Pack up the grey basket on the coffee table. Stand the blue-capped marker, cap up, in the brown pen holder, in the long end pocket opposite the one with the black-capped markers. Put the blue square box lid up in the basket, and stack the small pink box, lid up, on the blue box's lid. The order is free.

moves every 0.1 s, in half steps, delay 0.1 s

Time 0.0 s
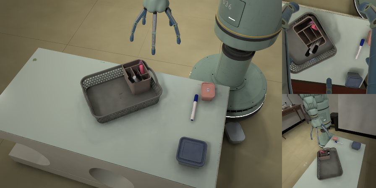C552 R509678463500600500548500412182t500400692i595469692m559581692r441581692l405469692e525550474

hold
R500506500
R500520500e500520500
R500536500e500536500
R500546500e500546500
R500544500e500544500
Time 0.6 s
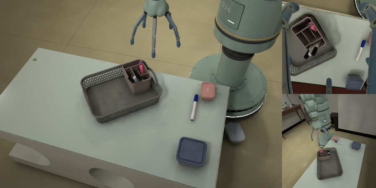C552 R509683463500600500548500412182t500400692i595469692m559581692r441581692l405469692e525554473

R500536500e502536502
R500518500e504518502
hold
hold
hold
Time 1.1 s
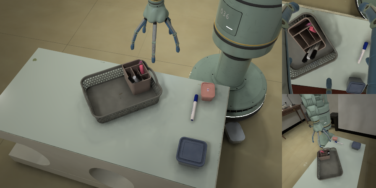C552 R509689463500600500548500412182t500400692i595469692m559581692r441581692l405469692e525561474

hold
hold
R505506484500496500500t500504500i496501500m498497500r502497500l504501500
R512512465500490502500t500510500i491503500m494492500r506492500l509503500
R523518439500482504500t500511500i489504500m493491500r507491500l511504500
R530522423500476506500t500509500i490503500m494491500r506491500l510503500
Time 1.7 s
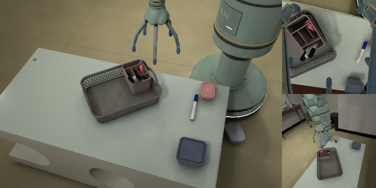C552 R511690459500600500551500414177t500405692i590471692m556577692r444577692l410471692e526562470

R534526410498470508500t500506500i490503500m494492500r506492500l510503500
R537530404498468508500t500505500i496501500m498497500r502497500l504501500
R539530400496466508500t500506500i496501500m498497500r502497500l504501500
R539532398496466508500t500499501i495502501m497495501r503495501l505502501
R539530402496466508500t500506501i483506501m489485501r511485501l517506501
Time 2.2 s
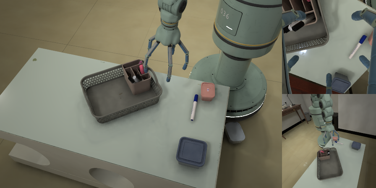C552 R518697436493600498571504430152t500418692i578475692m548566692r452566692l422475692e534568447

R537530400496466508500t500501499i500500499m500500499r500500499l500500499
R537528400494466506500t500507500i495502500m497496500r503496500l505502500
R537530400494466506500t500499499i509497499m505508499r495508499l491497499
R535530400492466506500
R537530400492466508500
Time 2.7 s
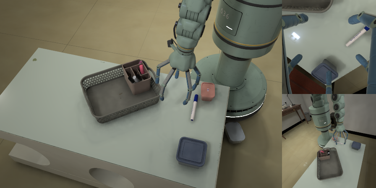C552 R528705410489599493589507455137t500423692i570477692m543559692r457559692l430477692e546576427

R537530402492466508500
R537528400492466506500
R537530402492466506500
R535532402492468506500
R530536409492470506500
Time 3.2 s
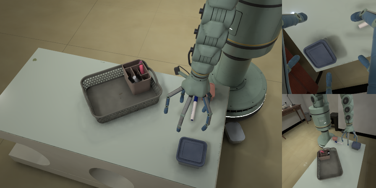C552 R538713383488598484598510483146t500421691i575476692m547564692r453564692l425475692e556587413

R524536421492474506500
R514540449494482504500
R505532470
R500522490
R500506496
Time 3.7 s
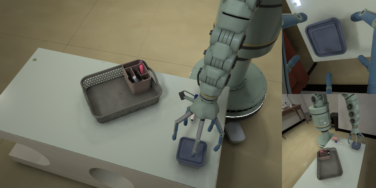C552 R544722366489597478599512502146t500421691i575476692m547564692r453564692l425475692e564599405

hold
hold
hold
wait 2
R498500500
hold
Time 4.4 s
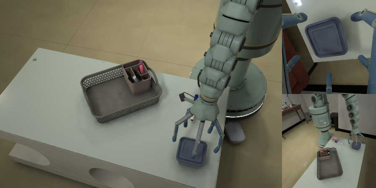C552 R544723366488597477599512501146t500421691i575476692m547564692r453564692l425475692e565600404

hold
hold
R498514496500498500500
R494530492
R492550490
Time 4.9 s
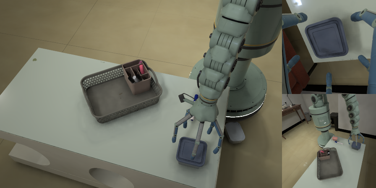C552 R543724365489597477599512502146t500421691i575476692m547564692r453564692l425475692e564601404

R494562492
R496558490
R498548492
R498538494
R496530494
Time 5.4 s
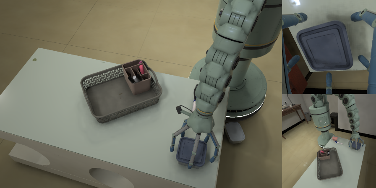C552 R542738362489597478599512502146t500421691i575476692m547564692r453564692l425475692e565615402

R500518498
hold
hold
hold
Rt500511502i492503501m495493501r505493501l508503501
Rt500513502i488504502m493490502r507490502l509503501
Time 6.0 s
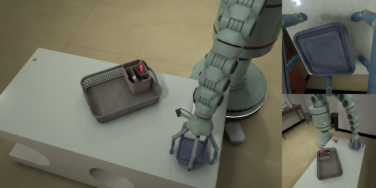C552 R542741362488597477599512502146t500421691i575475692m547564692r453564692l425475692e565619402

Rt500513501i488504501m493490501r507490501l508503500
Rt500508500i491503500m495492500r507490500l505502499
Rt500506499i494502499r507490500l505502499
Rt500505499i495502499m497495499r507490500
Rt500505499i495502499m497496499r506492499
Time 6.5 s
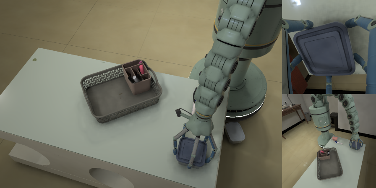C552 R542741362488597477599512502111t500438693i560481692m537551693r464549693l436479691e565619402

Rt500505499r505492499
Rt500507499i496501499m498497499r507490499
Rt500510499i494502499m497496499
Rt500513499i492503499m496495499
Rt500515499i491503500m496494500
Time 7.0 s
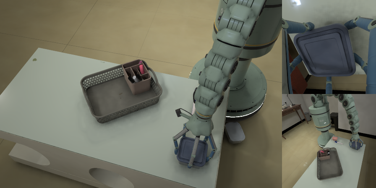C552 R542741362488597477599512502104t500441691i557482691m535548691r467546693l438480691e565619402

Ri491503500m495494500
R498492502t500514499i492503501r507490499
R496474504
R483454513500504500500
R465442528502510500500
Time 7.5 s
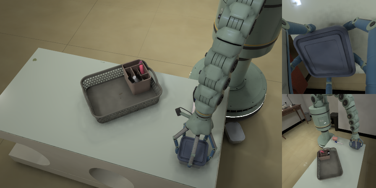C552 R541739362488597477599512502102t500446691i554482692m534546691r465548693l438480691e564616402

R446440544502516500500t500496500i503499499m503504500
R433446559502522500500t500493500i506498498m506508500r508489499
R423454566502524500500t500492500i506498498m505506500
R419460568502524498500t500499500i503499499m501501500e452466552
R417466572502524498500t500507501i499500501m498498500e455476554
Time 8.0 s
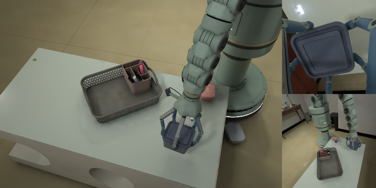C552 R527724374485596478598513488106t500438691i557482690m536550691r468544692l438480691e554602410

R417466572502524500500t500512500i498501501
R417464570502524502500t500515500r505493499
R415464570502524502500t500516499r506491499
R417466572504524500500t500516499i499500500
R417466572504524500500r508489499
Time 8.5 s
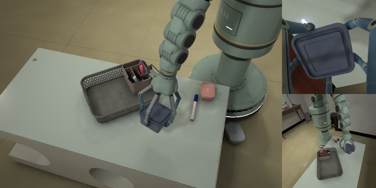C552 R506715392481596481594512467103t500443692i556482691m535548691r466546692l438480691e542594425

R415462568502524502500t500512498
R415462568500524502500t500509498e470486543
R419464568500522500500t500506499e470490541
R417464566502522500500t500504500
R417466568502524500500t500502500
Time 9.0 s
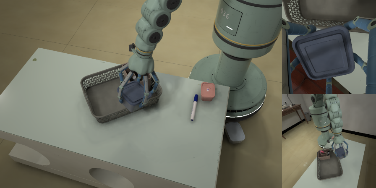C552 R484705411478596486585512449102t500447691i555482691m535548691r465548692l438480691e533590438

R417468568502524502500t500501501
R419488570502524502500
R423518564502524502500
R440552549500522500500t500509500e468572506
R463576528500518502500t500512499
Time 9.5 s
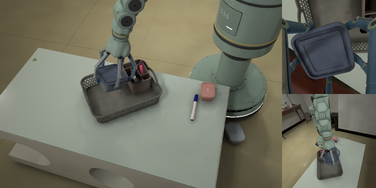C552 R463701429476597492572512432103t500441692i555482691m535547691r467545692l438480691e522593445

R485578513500514502500t500513499
R496560504500508504500t500513499
R502538502t500513498r508489499
R502516498
hold
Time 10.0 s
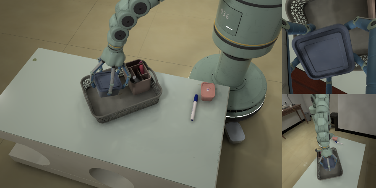C552 R458717433475597495565513425102t500445691i555482691m535547691r466547692l438480691e519610445

R500500500t500508500
Rt500505500
R500502498500500500500t500504501
R504514496500498498500t500503501
R510530494502494496500e492518500
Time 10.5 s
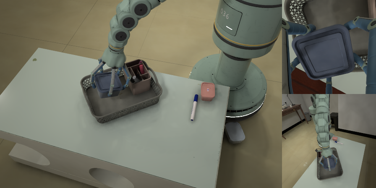C552 R458718433475597494565513425103t500445692i555482691m535547691r466547692l438480691e519610445

R514550495504488494500e484530501
R514566493504486494500t500508499e480544507
R510566498502490496500t500509498e481546513
R506550500498494498500e489538516
R504538500t500510498e493530514
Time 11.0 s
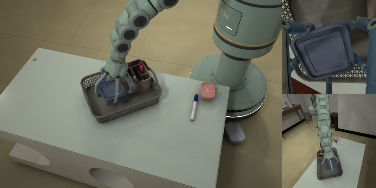C552 R461731432479598496571512431103t500443692i555482691m535547691r467546692l438480691e516619445

R500526502t500510499e493522512
R498518498t500511500e496516508
R496518498t500510501e498516508
R492514496t500508501e496520508
R490512498t500507501e496522510
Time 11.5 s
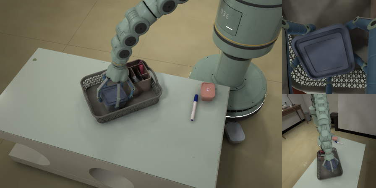C552 R461738431480598495572511432102t500445691i555482691m535547691r466547692l438480691e515626448

R494508498
Rt500508499
Rt500508498
R500502500t500505498
Rt500505498
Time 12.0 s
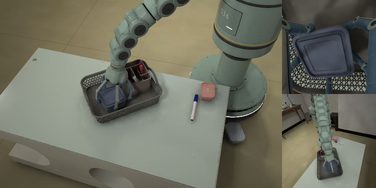C552 R460740431480598495572511432103t500444692i555482691m535547691r466547692l438480691e514629449

hold
Rt500507499
Rt500508501
Rt500495501i508497500m504505500r493510500l492497500
Rt500490500l491497500
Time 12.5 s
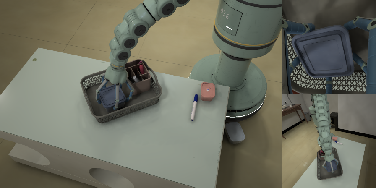C552 R460740431480598495572511432102t500444691i555482691m535547691r467546692l438480691e514630449

Rt500487499i507498500r493510499l491497499
Rt500489499r494509499l494498500
Rt500495500r497504499l495499500
Rt500500501r499501500
Rt500502501
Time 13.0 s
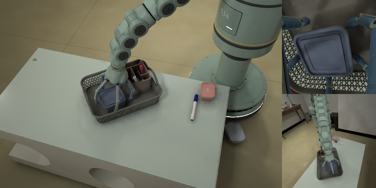C552 R460740431480598495572511432128t500429690i564479691m538552691r457560692l425476691e514630449

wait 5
R502500500
hold
hold
hold
R502482502
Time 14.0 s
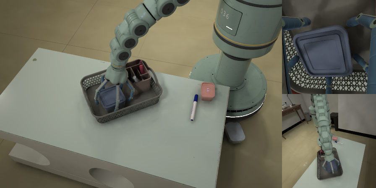C552 R460740431480598495572511432126t500430691i564479691m538552691r457559692l425476691e514629449

R504462502
R508434502
R508414502
R504398500
R504392500
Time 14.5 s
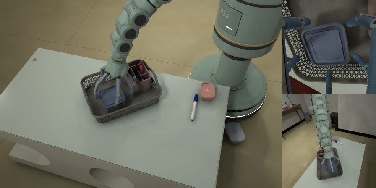C552 R461728431478597494572512432126t500430691i564479691m538552691r457559692l425476691e513613448

R512390501
R522394501504500496500
R552418502
R580444504504498496500
R600478505
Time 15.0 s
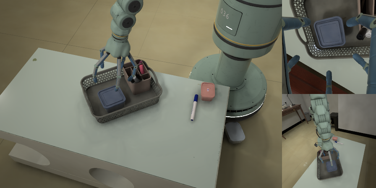C552 R467702431478598495572512432126t500430691i564479691m538552691r457559692l425476691e516585449

R608504505
R612518505502498494500
R612520503502498494500
R612522503502498494500
R612524505
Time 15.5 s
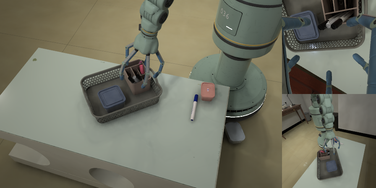C552 R495701432479598496573513433126t500430691i564479691m538552691r457559692l425476691e528575445

R610522503
R612522503502498496500
R612524503
R612524503502498494500
R612524503
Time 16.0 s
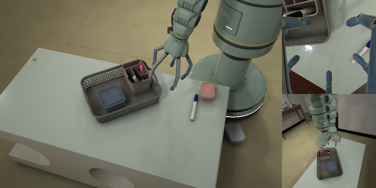C552 R523707434480598497574513434126t500430691i564479691m538552691r457559692l425476691e547578433

R612522503
R612522505502498496500
R612524505
R608530503502498496500
R604536505
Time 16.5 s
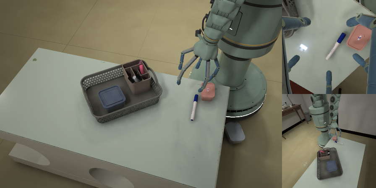C552 R552712435481598498575513435126t500430691i564479691m538552691r457559692l425476691e570585421

R588548502
R570558501500498496500
R542556502
R518542499e498544496
R504524500
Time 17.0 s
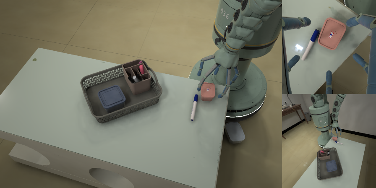C552 R572725436483598499576513436126t500430691i564479691m538552691r457559692l425476691e589600413

hold
R500500502
hold
hold
Rt500509500i503499500m493490500r507490501l512504501
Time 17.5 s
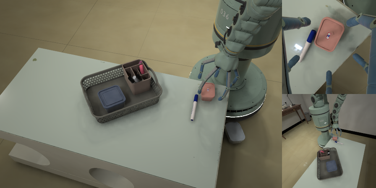C552 R573728436483599499576512436126t500430691i564479691m538552691r457559692l425476691e588603413

hold
Rt500508500m493490500r507490501l512504501
Rt500504500m494492500r507490500l509503500
Rm495493500l508502499
Rt500499500m495493500r504494499l506502499
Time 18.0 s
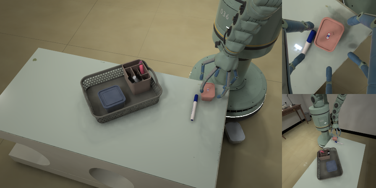C552 R573728436483599499576512436099t500441691i566478691m529540691r466546693l439480692e588603413

Rm496494500r503497499
hold
hold
R496508500500506500500
R494518500500510500500
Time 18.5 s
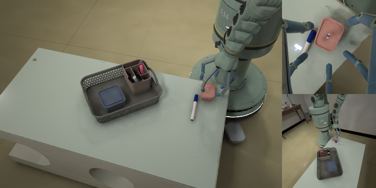C552 R573728436483599499576512436087t500440691i566478691m524532691r471540692l445482691e588603413

R492536502500508500500
R490552502500506500500
R492552498
R494544498
R496536500
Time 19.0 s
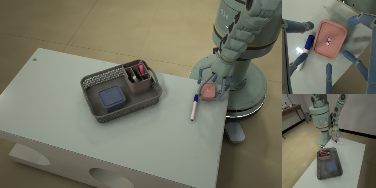C552 R571737436484599501572512432087t500440691i566478691m523532691r471540692l445482691e585612413

R494528498
R498516500
R500506502
hold
hold
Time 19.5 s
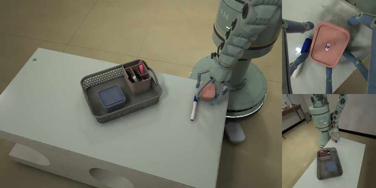C552 R570743436483599500572512432087t500440691i566478691m523532691r471540692l445482691e584618414

Rt500513500i488504500m496494500r505493500l510503500
hold
Rt500512500i489504500m496494500r505493500l509503500
Rt500508500m496494500r505494500l508503500
Rr505494500l508503500
Rt500505500m497496500r505494500
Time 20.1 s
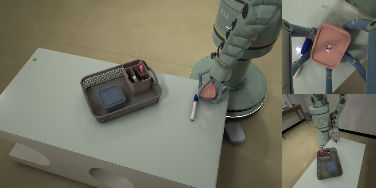C552 R570743436483599500572512432064t500455692i554483691m518525691r477531692l457486691e584618414

Rt500507499m495493499r505493500
Rt500509499r505493499l503501500
Rt500511498m494492498r506491498l505502500
Rt500512498i498501500m493490497r507490497l506502500
Rl507502500
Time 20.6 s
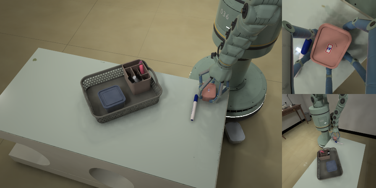C552 R570743436484599500572512432059t500458692i554483691m518525692r479528693l462488692e584618414

Rt500511498i497501501
hold
R500490500
R498472500
R498448500
R496422498
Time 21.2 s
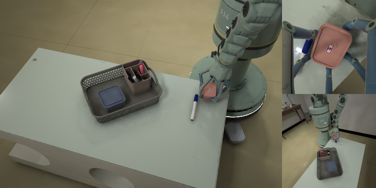C552 R570741436484599500572512432058t500460691i553483692m518525693r480528693l463488692e584615414

R484406495500498500500
R466400496
R442410493502496500500
R420426494502494500500
R400448491502494500500
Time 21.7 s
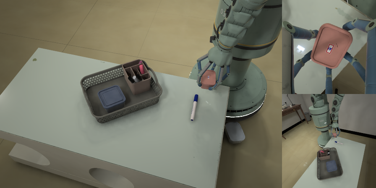C552 R564718435484599499573511433058t500460691i553483692m518525693r480528693l463488692e579591417

R388464491502496502500
R386474489500496502500
R386478489500494502500
R386478493502494502500
R384478489500494502500
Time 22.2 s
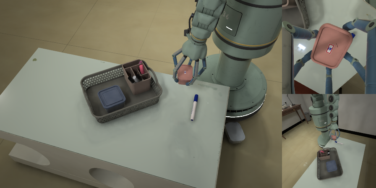C552 R536708433485599499577511437058t500460691i553483692m518525693r480528693l463488692e554578429

R386478489500496502500
R388478491500496504500
R388478487500494504500
R387478487500494504500
R385478487500494504500
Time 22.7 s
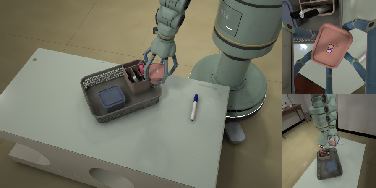C552 R507703430485599498580511441058t500460691i553483692m518525693r480528693l463488692e532575442

R387478487
R386482489502496502500e464524494
R387484487502494504500
R392504487502494504500
R398530489502494506500
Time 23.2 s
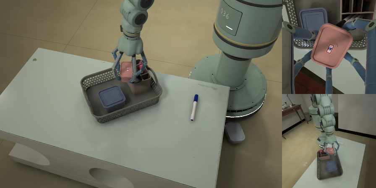C552 R477698428486599498583510445058t500460691i553483692m518525693r480528693l464488692e520581446

R418560490500494504500
R450582490
R478584491498496506500e486588505
R494568496
R500544498
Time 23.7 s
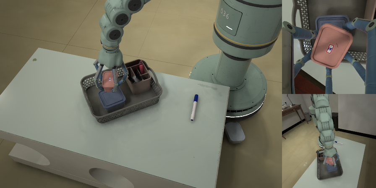C552 R460712426485599498585511448058t500460691i553483692m518525693r480528693l464488692e513606444

hold
R500506498
R500500498
hold
R498500500
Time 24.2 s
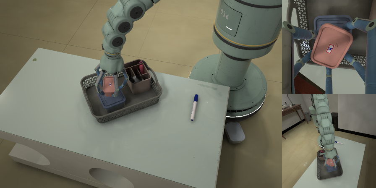C552 R460718426484599497585512449058t500460691i553483692m518525693r480528693l464488692e513610444

R500514502500500498500
R500530504
R500540506500500498500
R502540502
R498532500
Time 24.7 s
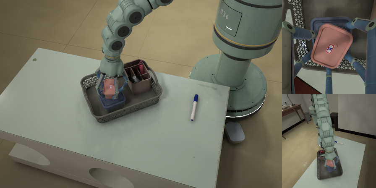C552 R460724427485599497585511449058t500460691i553483692m518525693r480528693l464488692e512616445

R504528500
R500516500
hold
hold
hold
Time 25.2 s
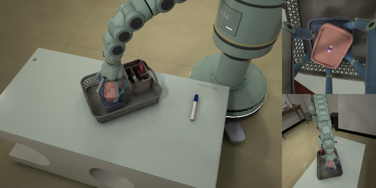C552 R460728427485599497585511449058t500460691i553483692m518525693r480528693l464488692e513623446

Rt500489500i510497500m505506500r495507500l491497500
Rt500486501i512496500r493510502l488496501
Rt500487501i512496500l488496501
Rt500486500i510497499m504506499r494509500l489497500
Rt500488499m502503499l492497499
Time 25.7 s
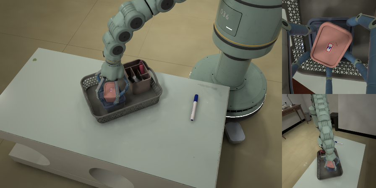C552 R460728427485599497585511449080t500446692i566479693m522531693r473537694l451484693e513623446

Rt500493499r497504498l493498498
Rr496505499l496499499
Rr496505499
Rr497504499
hold
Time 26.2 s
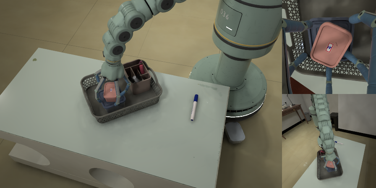C552 R460728427485599497585511449095t500437691i571477692m524533692r467546692l443482692e513623446

hold
R504478500t500507501i495502500m496495500r503495500l505502500
R510454500t500513501i490503500m494491500r507491500l510503500
R514422501t500513500i489504500m497496500r507490500l511504500
R518406503500498498500t500512500i489504500m497496500r507490500l511504500
R530402507496494498500t500512500i489504500r507490500l512504500
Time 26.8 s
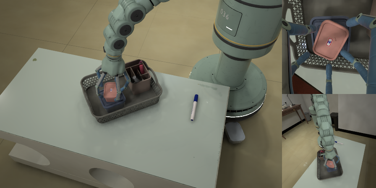C552 R461720427484599497585512449075t500449692i562480692m519527692r472538692l452484692e512610445

R546412510492490498500t500512500i489504500r507490500l512504500e515384525
R567436517490486498500t500512500i489504500r503496500l512504500e524402535
R587460520488484497500t500506500i489504500r503496500l506502500e532426550
R601480525488484497500t500505500i488504500r502497500l505501500e535444568
R609490523486482497500i488504500e530462584
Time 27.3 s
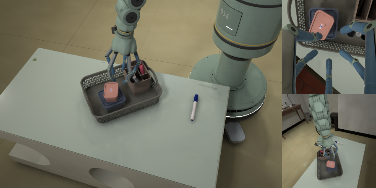C552 R475700430483598487589509456052t500467692i544486692m518525692r480527692l469490692e518582453

R613498521486480499500i488504500
R615502517484480499500t500505498i496501498m496495498r504495498l506502498
R613510519484480501500t500500499i496501500m500499500r500499500l500500499
R611520517482482501500t500499500l499500500
R611532517482482499500l497499501
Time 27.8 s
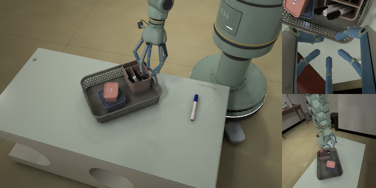C552 R504699434483595473595508470042t500472690i531490691m516522691r484522691l474492690e524574469

R609542517482482501500r499501500
R603554515482482501500
R601564515482482503500
R594570512482482505500
R594576512482484505500
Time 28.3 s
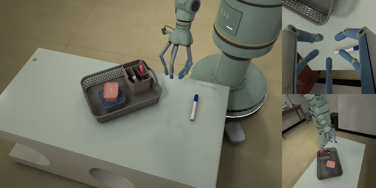C552 R531710437486589458598508484048t500470691i529491692m517524692r482524691l471491691e527589474

R588578510482484505500e527634475
R584576510484484507500e537636482
R576564506486488507500
R556548505
R534530502496498502500
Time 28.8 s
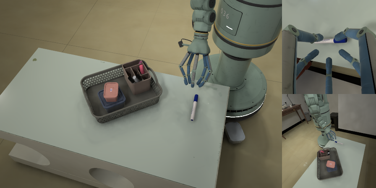C552 R553728439488582444599512496048t500470691i529491692m517524692r482524691l471491691e533621472

hold
hold
R500500500
hold
R500502498500498500500
R496508496500494500500
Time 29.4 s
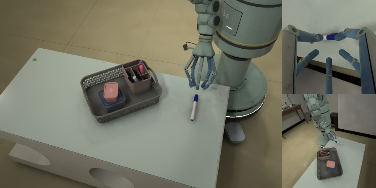C552 R557731439488581443599513497048t500470691i529491692m517524692r482524691l471491691e535628472

R492516492500490500500
R491526486500486500500
R491534478500484502500
R493534476
R499532480502496500500
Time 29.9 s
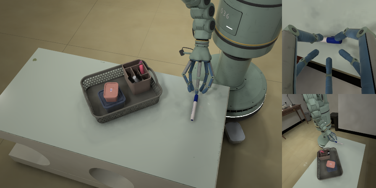C552 R555737435493580441599514506048t500470691i529491692m517524692r482524691l471491691e534630472

R497526480
R499520484
R500510494
R500504500
hold
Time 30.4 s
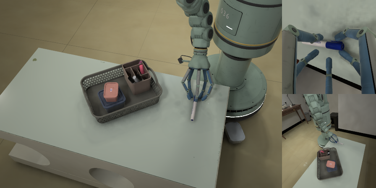C552 R555743431494581441599514508048t500470691i528491692m517524692r482524691l471491691e534634469

hold
Rm499498500l502501500
Ri494502500m496495500l506502500
Ri495502501
Rm496494500l506502500
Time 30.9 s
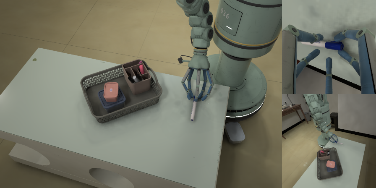C552 R555743431494581442599514508045t500470691i525492692m515521692r482524691l475492691e534634469

Ri499500501l504501500
Ri499500500m496495499l503501500
Rm496494499
Rm495493498
hold
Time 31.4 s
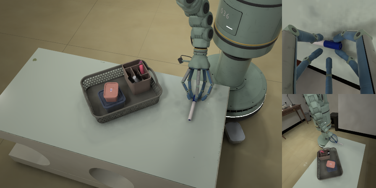C552 R555743431494581442599514508041t500470691i525492693m511515692r482524691l480494691e534634469

Rm498497499
Rm501501500
hold
hold
hold
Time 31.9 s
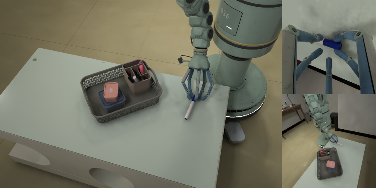C552 R555743431494581442599514508040t500470691i526492693m511515691r482524691l481494691e534634469

hold
R498480500
R496460500500502498500
R488442499498510492500m502503500e489444487
R480432497495520486500m503504501e480434503
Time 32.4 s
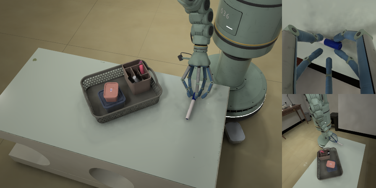C552 R555737432494581442599512507040t500470691i526492693m511515691r482524691l481494691e535630467

R474430495493526480500m503504501e473434521
R476438495493530476500e473438529
R472440495493532476500m499499500e472438537
R476442497495530476500i498501500m497496499
R476442499493530476500i497501501m495493498
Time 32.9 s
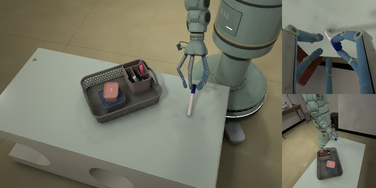C552 R548720431494580440598494482044t500470691i524492693m514519692r482524691l481494691e529614471

R476442499493530476500m494491497
R474442501495530474500i497501500m494492497
R470444501495530474500
R468446506493530474500m499499499
R467448510493530476500m503504501
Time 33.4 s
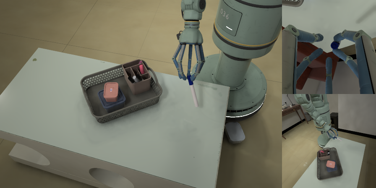C552 R541705431494578438585472457037t500470691i526492695m508511690r482524691l481494691e525598485

R463450516495530476500m505507502
R461452518495528474500
R461456520493528474500m500500501
R461462524495528474500m498497499
R463468526497526478500m496494498
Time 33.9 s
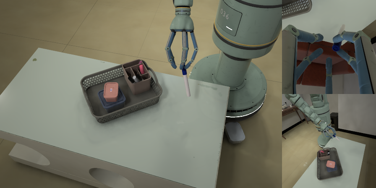C552 R532693435494576435563452439044t500470691i523493694m514519693r482524691l481494691e528588509

R463474528499524478500m494492497
R463474530497524476500m494492497
R465470524493524474500m495493497
R454472532493528474500e490466510
R452474538495530474500e492468510
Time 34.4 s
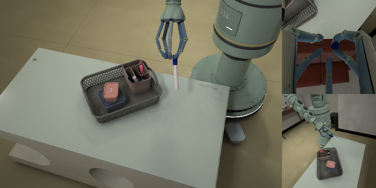C552 R523686442495574433537440430037t500470691i526492695m508511690r482524691l481494691e540589527

R456480540495528474500e490474510
R456482540497528474500e490476506
R454482542495528472500e490478504
R454484540495528472500e486482501
R454482542495530474500e488484503
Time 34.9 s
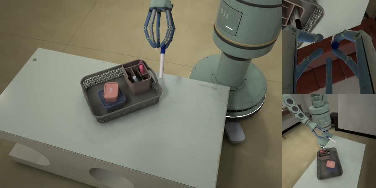C552 R511680453495572431503431427037t500470691i526492695m508510689r482524691l481494691e538583530

R456482542497528474500e486482501
R458484540497528472500e484486495
R452488540497528472500e480492489
R450490540495528472500e475498485
R448498534495528472500e469508477
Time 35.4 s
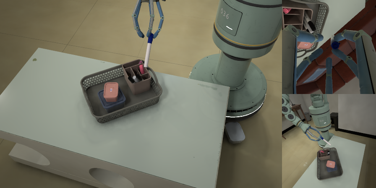C552 R499676463496571429467432434036t500470691i526492695m507510689r482524691l481494691e534579530

R447506530495528472500e463518468
R445514521495528472500e453524468
R445524515497526472500e441526475
R448534508497526472500e436530489
R450540502497528472500e438534499
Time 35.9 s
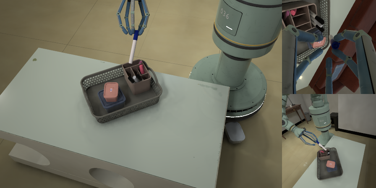C552 R485679470497569428437442448036t500470691i526492695m507510689r482524691l481494691e522583523

R452546496497528474500e444538503
R456548492497524478500e456544540
R462544492499516486500
R476546489496512490500
R495550478
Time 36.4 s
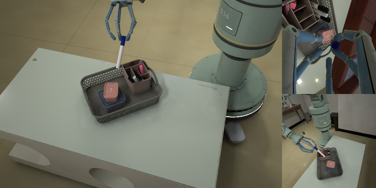C552 R472686471496569428421453460036t500470691i526492695m507510689r482524691l481494691e508590524

R507536472492508492500
hold
R506506494
hold
R500502504
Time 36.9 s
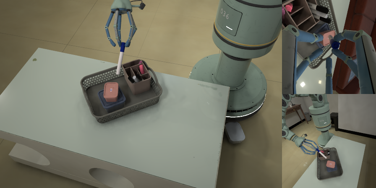C552 R472691467496567426418456464036t500470691i526491695m507510689r482524691l481494691e508598527

hold
hold
R500498500506500498500
R500496500512500497500
R498492498520498493500
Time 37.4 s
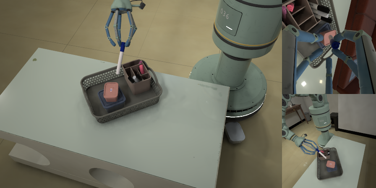C552 R472691467496569428417457463036t500470691i526491695m507510689r482524691l481494691e508597526

R498490500525498489500
R498488498531498487500
R498488498533498486500
R496488496535498486500
R494490496535500488500
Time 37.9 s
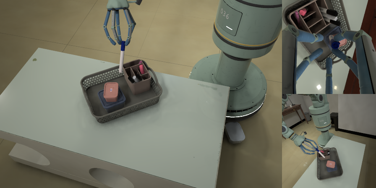C552 R472690468506584447415476454036t500470691i526491695m507510689r482524691l481494691e506587515

R494492496535500488500
R496492498535498488500
R494492500535498488500
R494494500533500488500
R494496500531500487500
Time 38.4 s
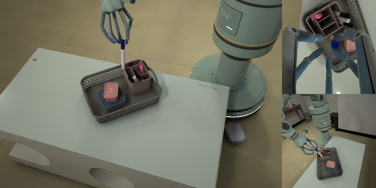C552 R472688469516595475414501449036t500470691i526491695m507510689r482524691l481494691e503584499

R496498500527500489500
R498502500520498491500
R498502502514500495500
R500504502508500496500
hold
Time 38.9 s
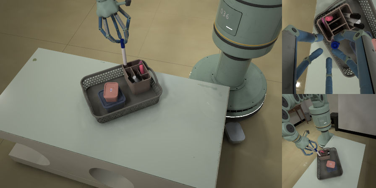C552 R471688471524597493415518451036t500470691i526491695m507510689r482524691l481494691e499593488

hold
hold
hold
hold
R504510506
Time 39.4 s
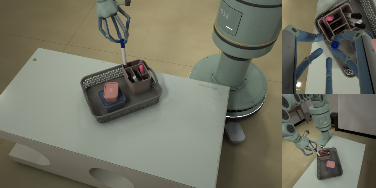C552 R471688471524597494415518451036t500470691i526491695m507510689r482524691l481494691e499594487

R505520512
R507526514
R506530510
R504534504
R500538500
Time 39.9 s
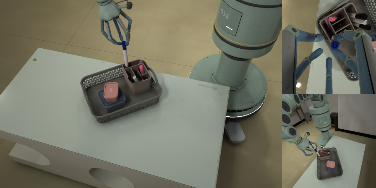C552 R473694473524597494415518451036t500470691i526491695m507510689r482524691l481494691e499596489

R500546496
R500552494
R500556492e499544484
R498556490e499544478
R496548492e501540478
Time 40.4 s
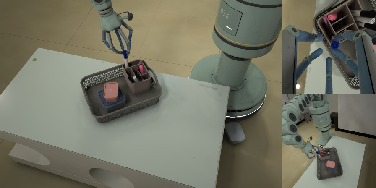C552 R473707472525597494415519451036t500470691i526491695m507510689r482524691l481494691e499608487

R496538494e503536482
R498530496e505534486
R496524498e506530490
R498514498
hold
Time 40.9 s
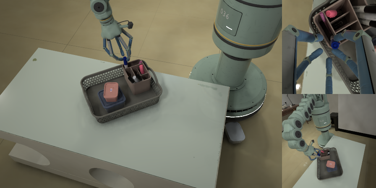C552 R472715471525597494415519451036t500470691i526491695m507510689r482524691l481494691e500619483

hold
Ri507498500m503504499
hold
Ri507498500m503504499
Ri505498499m504505500
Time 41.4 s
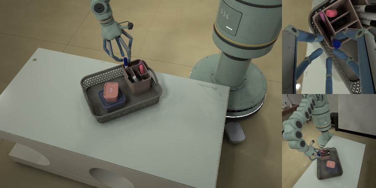C552 R472715471524597494415518451039t500470691i532490695m509513687r482524691l481494691e500620483

Ri504499498m506508502
Ri504499498m507509503
Ri502499498m507509503
Rm506509502
Rm506508501
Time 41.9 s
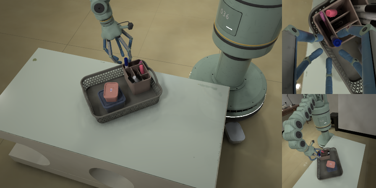C552 R472715471524597494415518451048t500470691i537488692m518525691r482524691l481494691e500620483

hold
hold
hold
R500486500t500493500i498501500m499499500r496506500l484495500
R500468500t500488500i503499500m502503500r493510500l479493500
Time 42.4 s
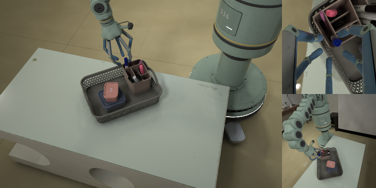C552 R472715471524597494415518451054t500469691i537488692m523531691r482525691l480494691e500620483

R502444500t500486500i507498500m505506500r491512500l479493500
R502428502
R506414502
R514408503
R514412503
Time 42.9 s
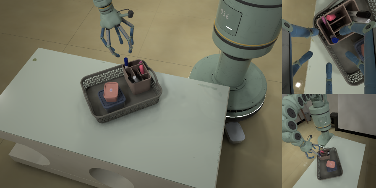C552 R473699471523597494415518451080t500454691i544486692m527537691r473537691l457486692e499599483

R514424503
R512442503
R512462501
R502478500
hold
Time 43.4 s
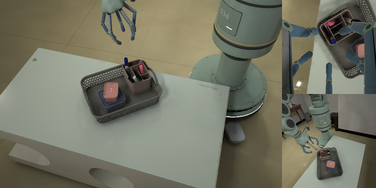C552 R476683472523597494415517451080t500454691i544486692m527537691r473538691l456486692e502580483

hold
hold
hold
R500500500
hold
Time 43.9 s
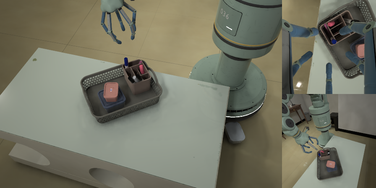C552 R476683472524597494415518451080t500454691i544486692m527537691r473538691l456486692e502580483

hold
hold
hold
hold
hold
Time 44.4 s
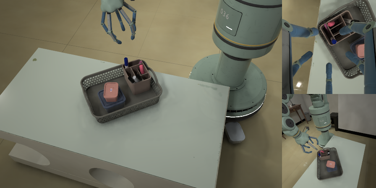C552 R476683472524597494415518451080t500454691i544486692m527537691r473538691l456486692e502580483

done
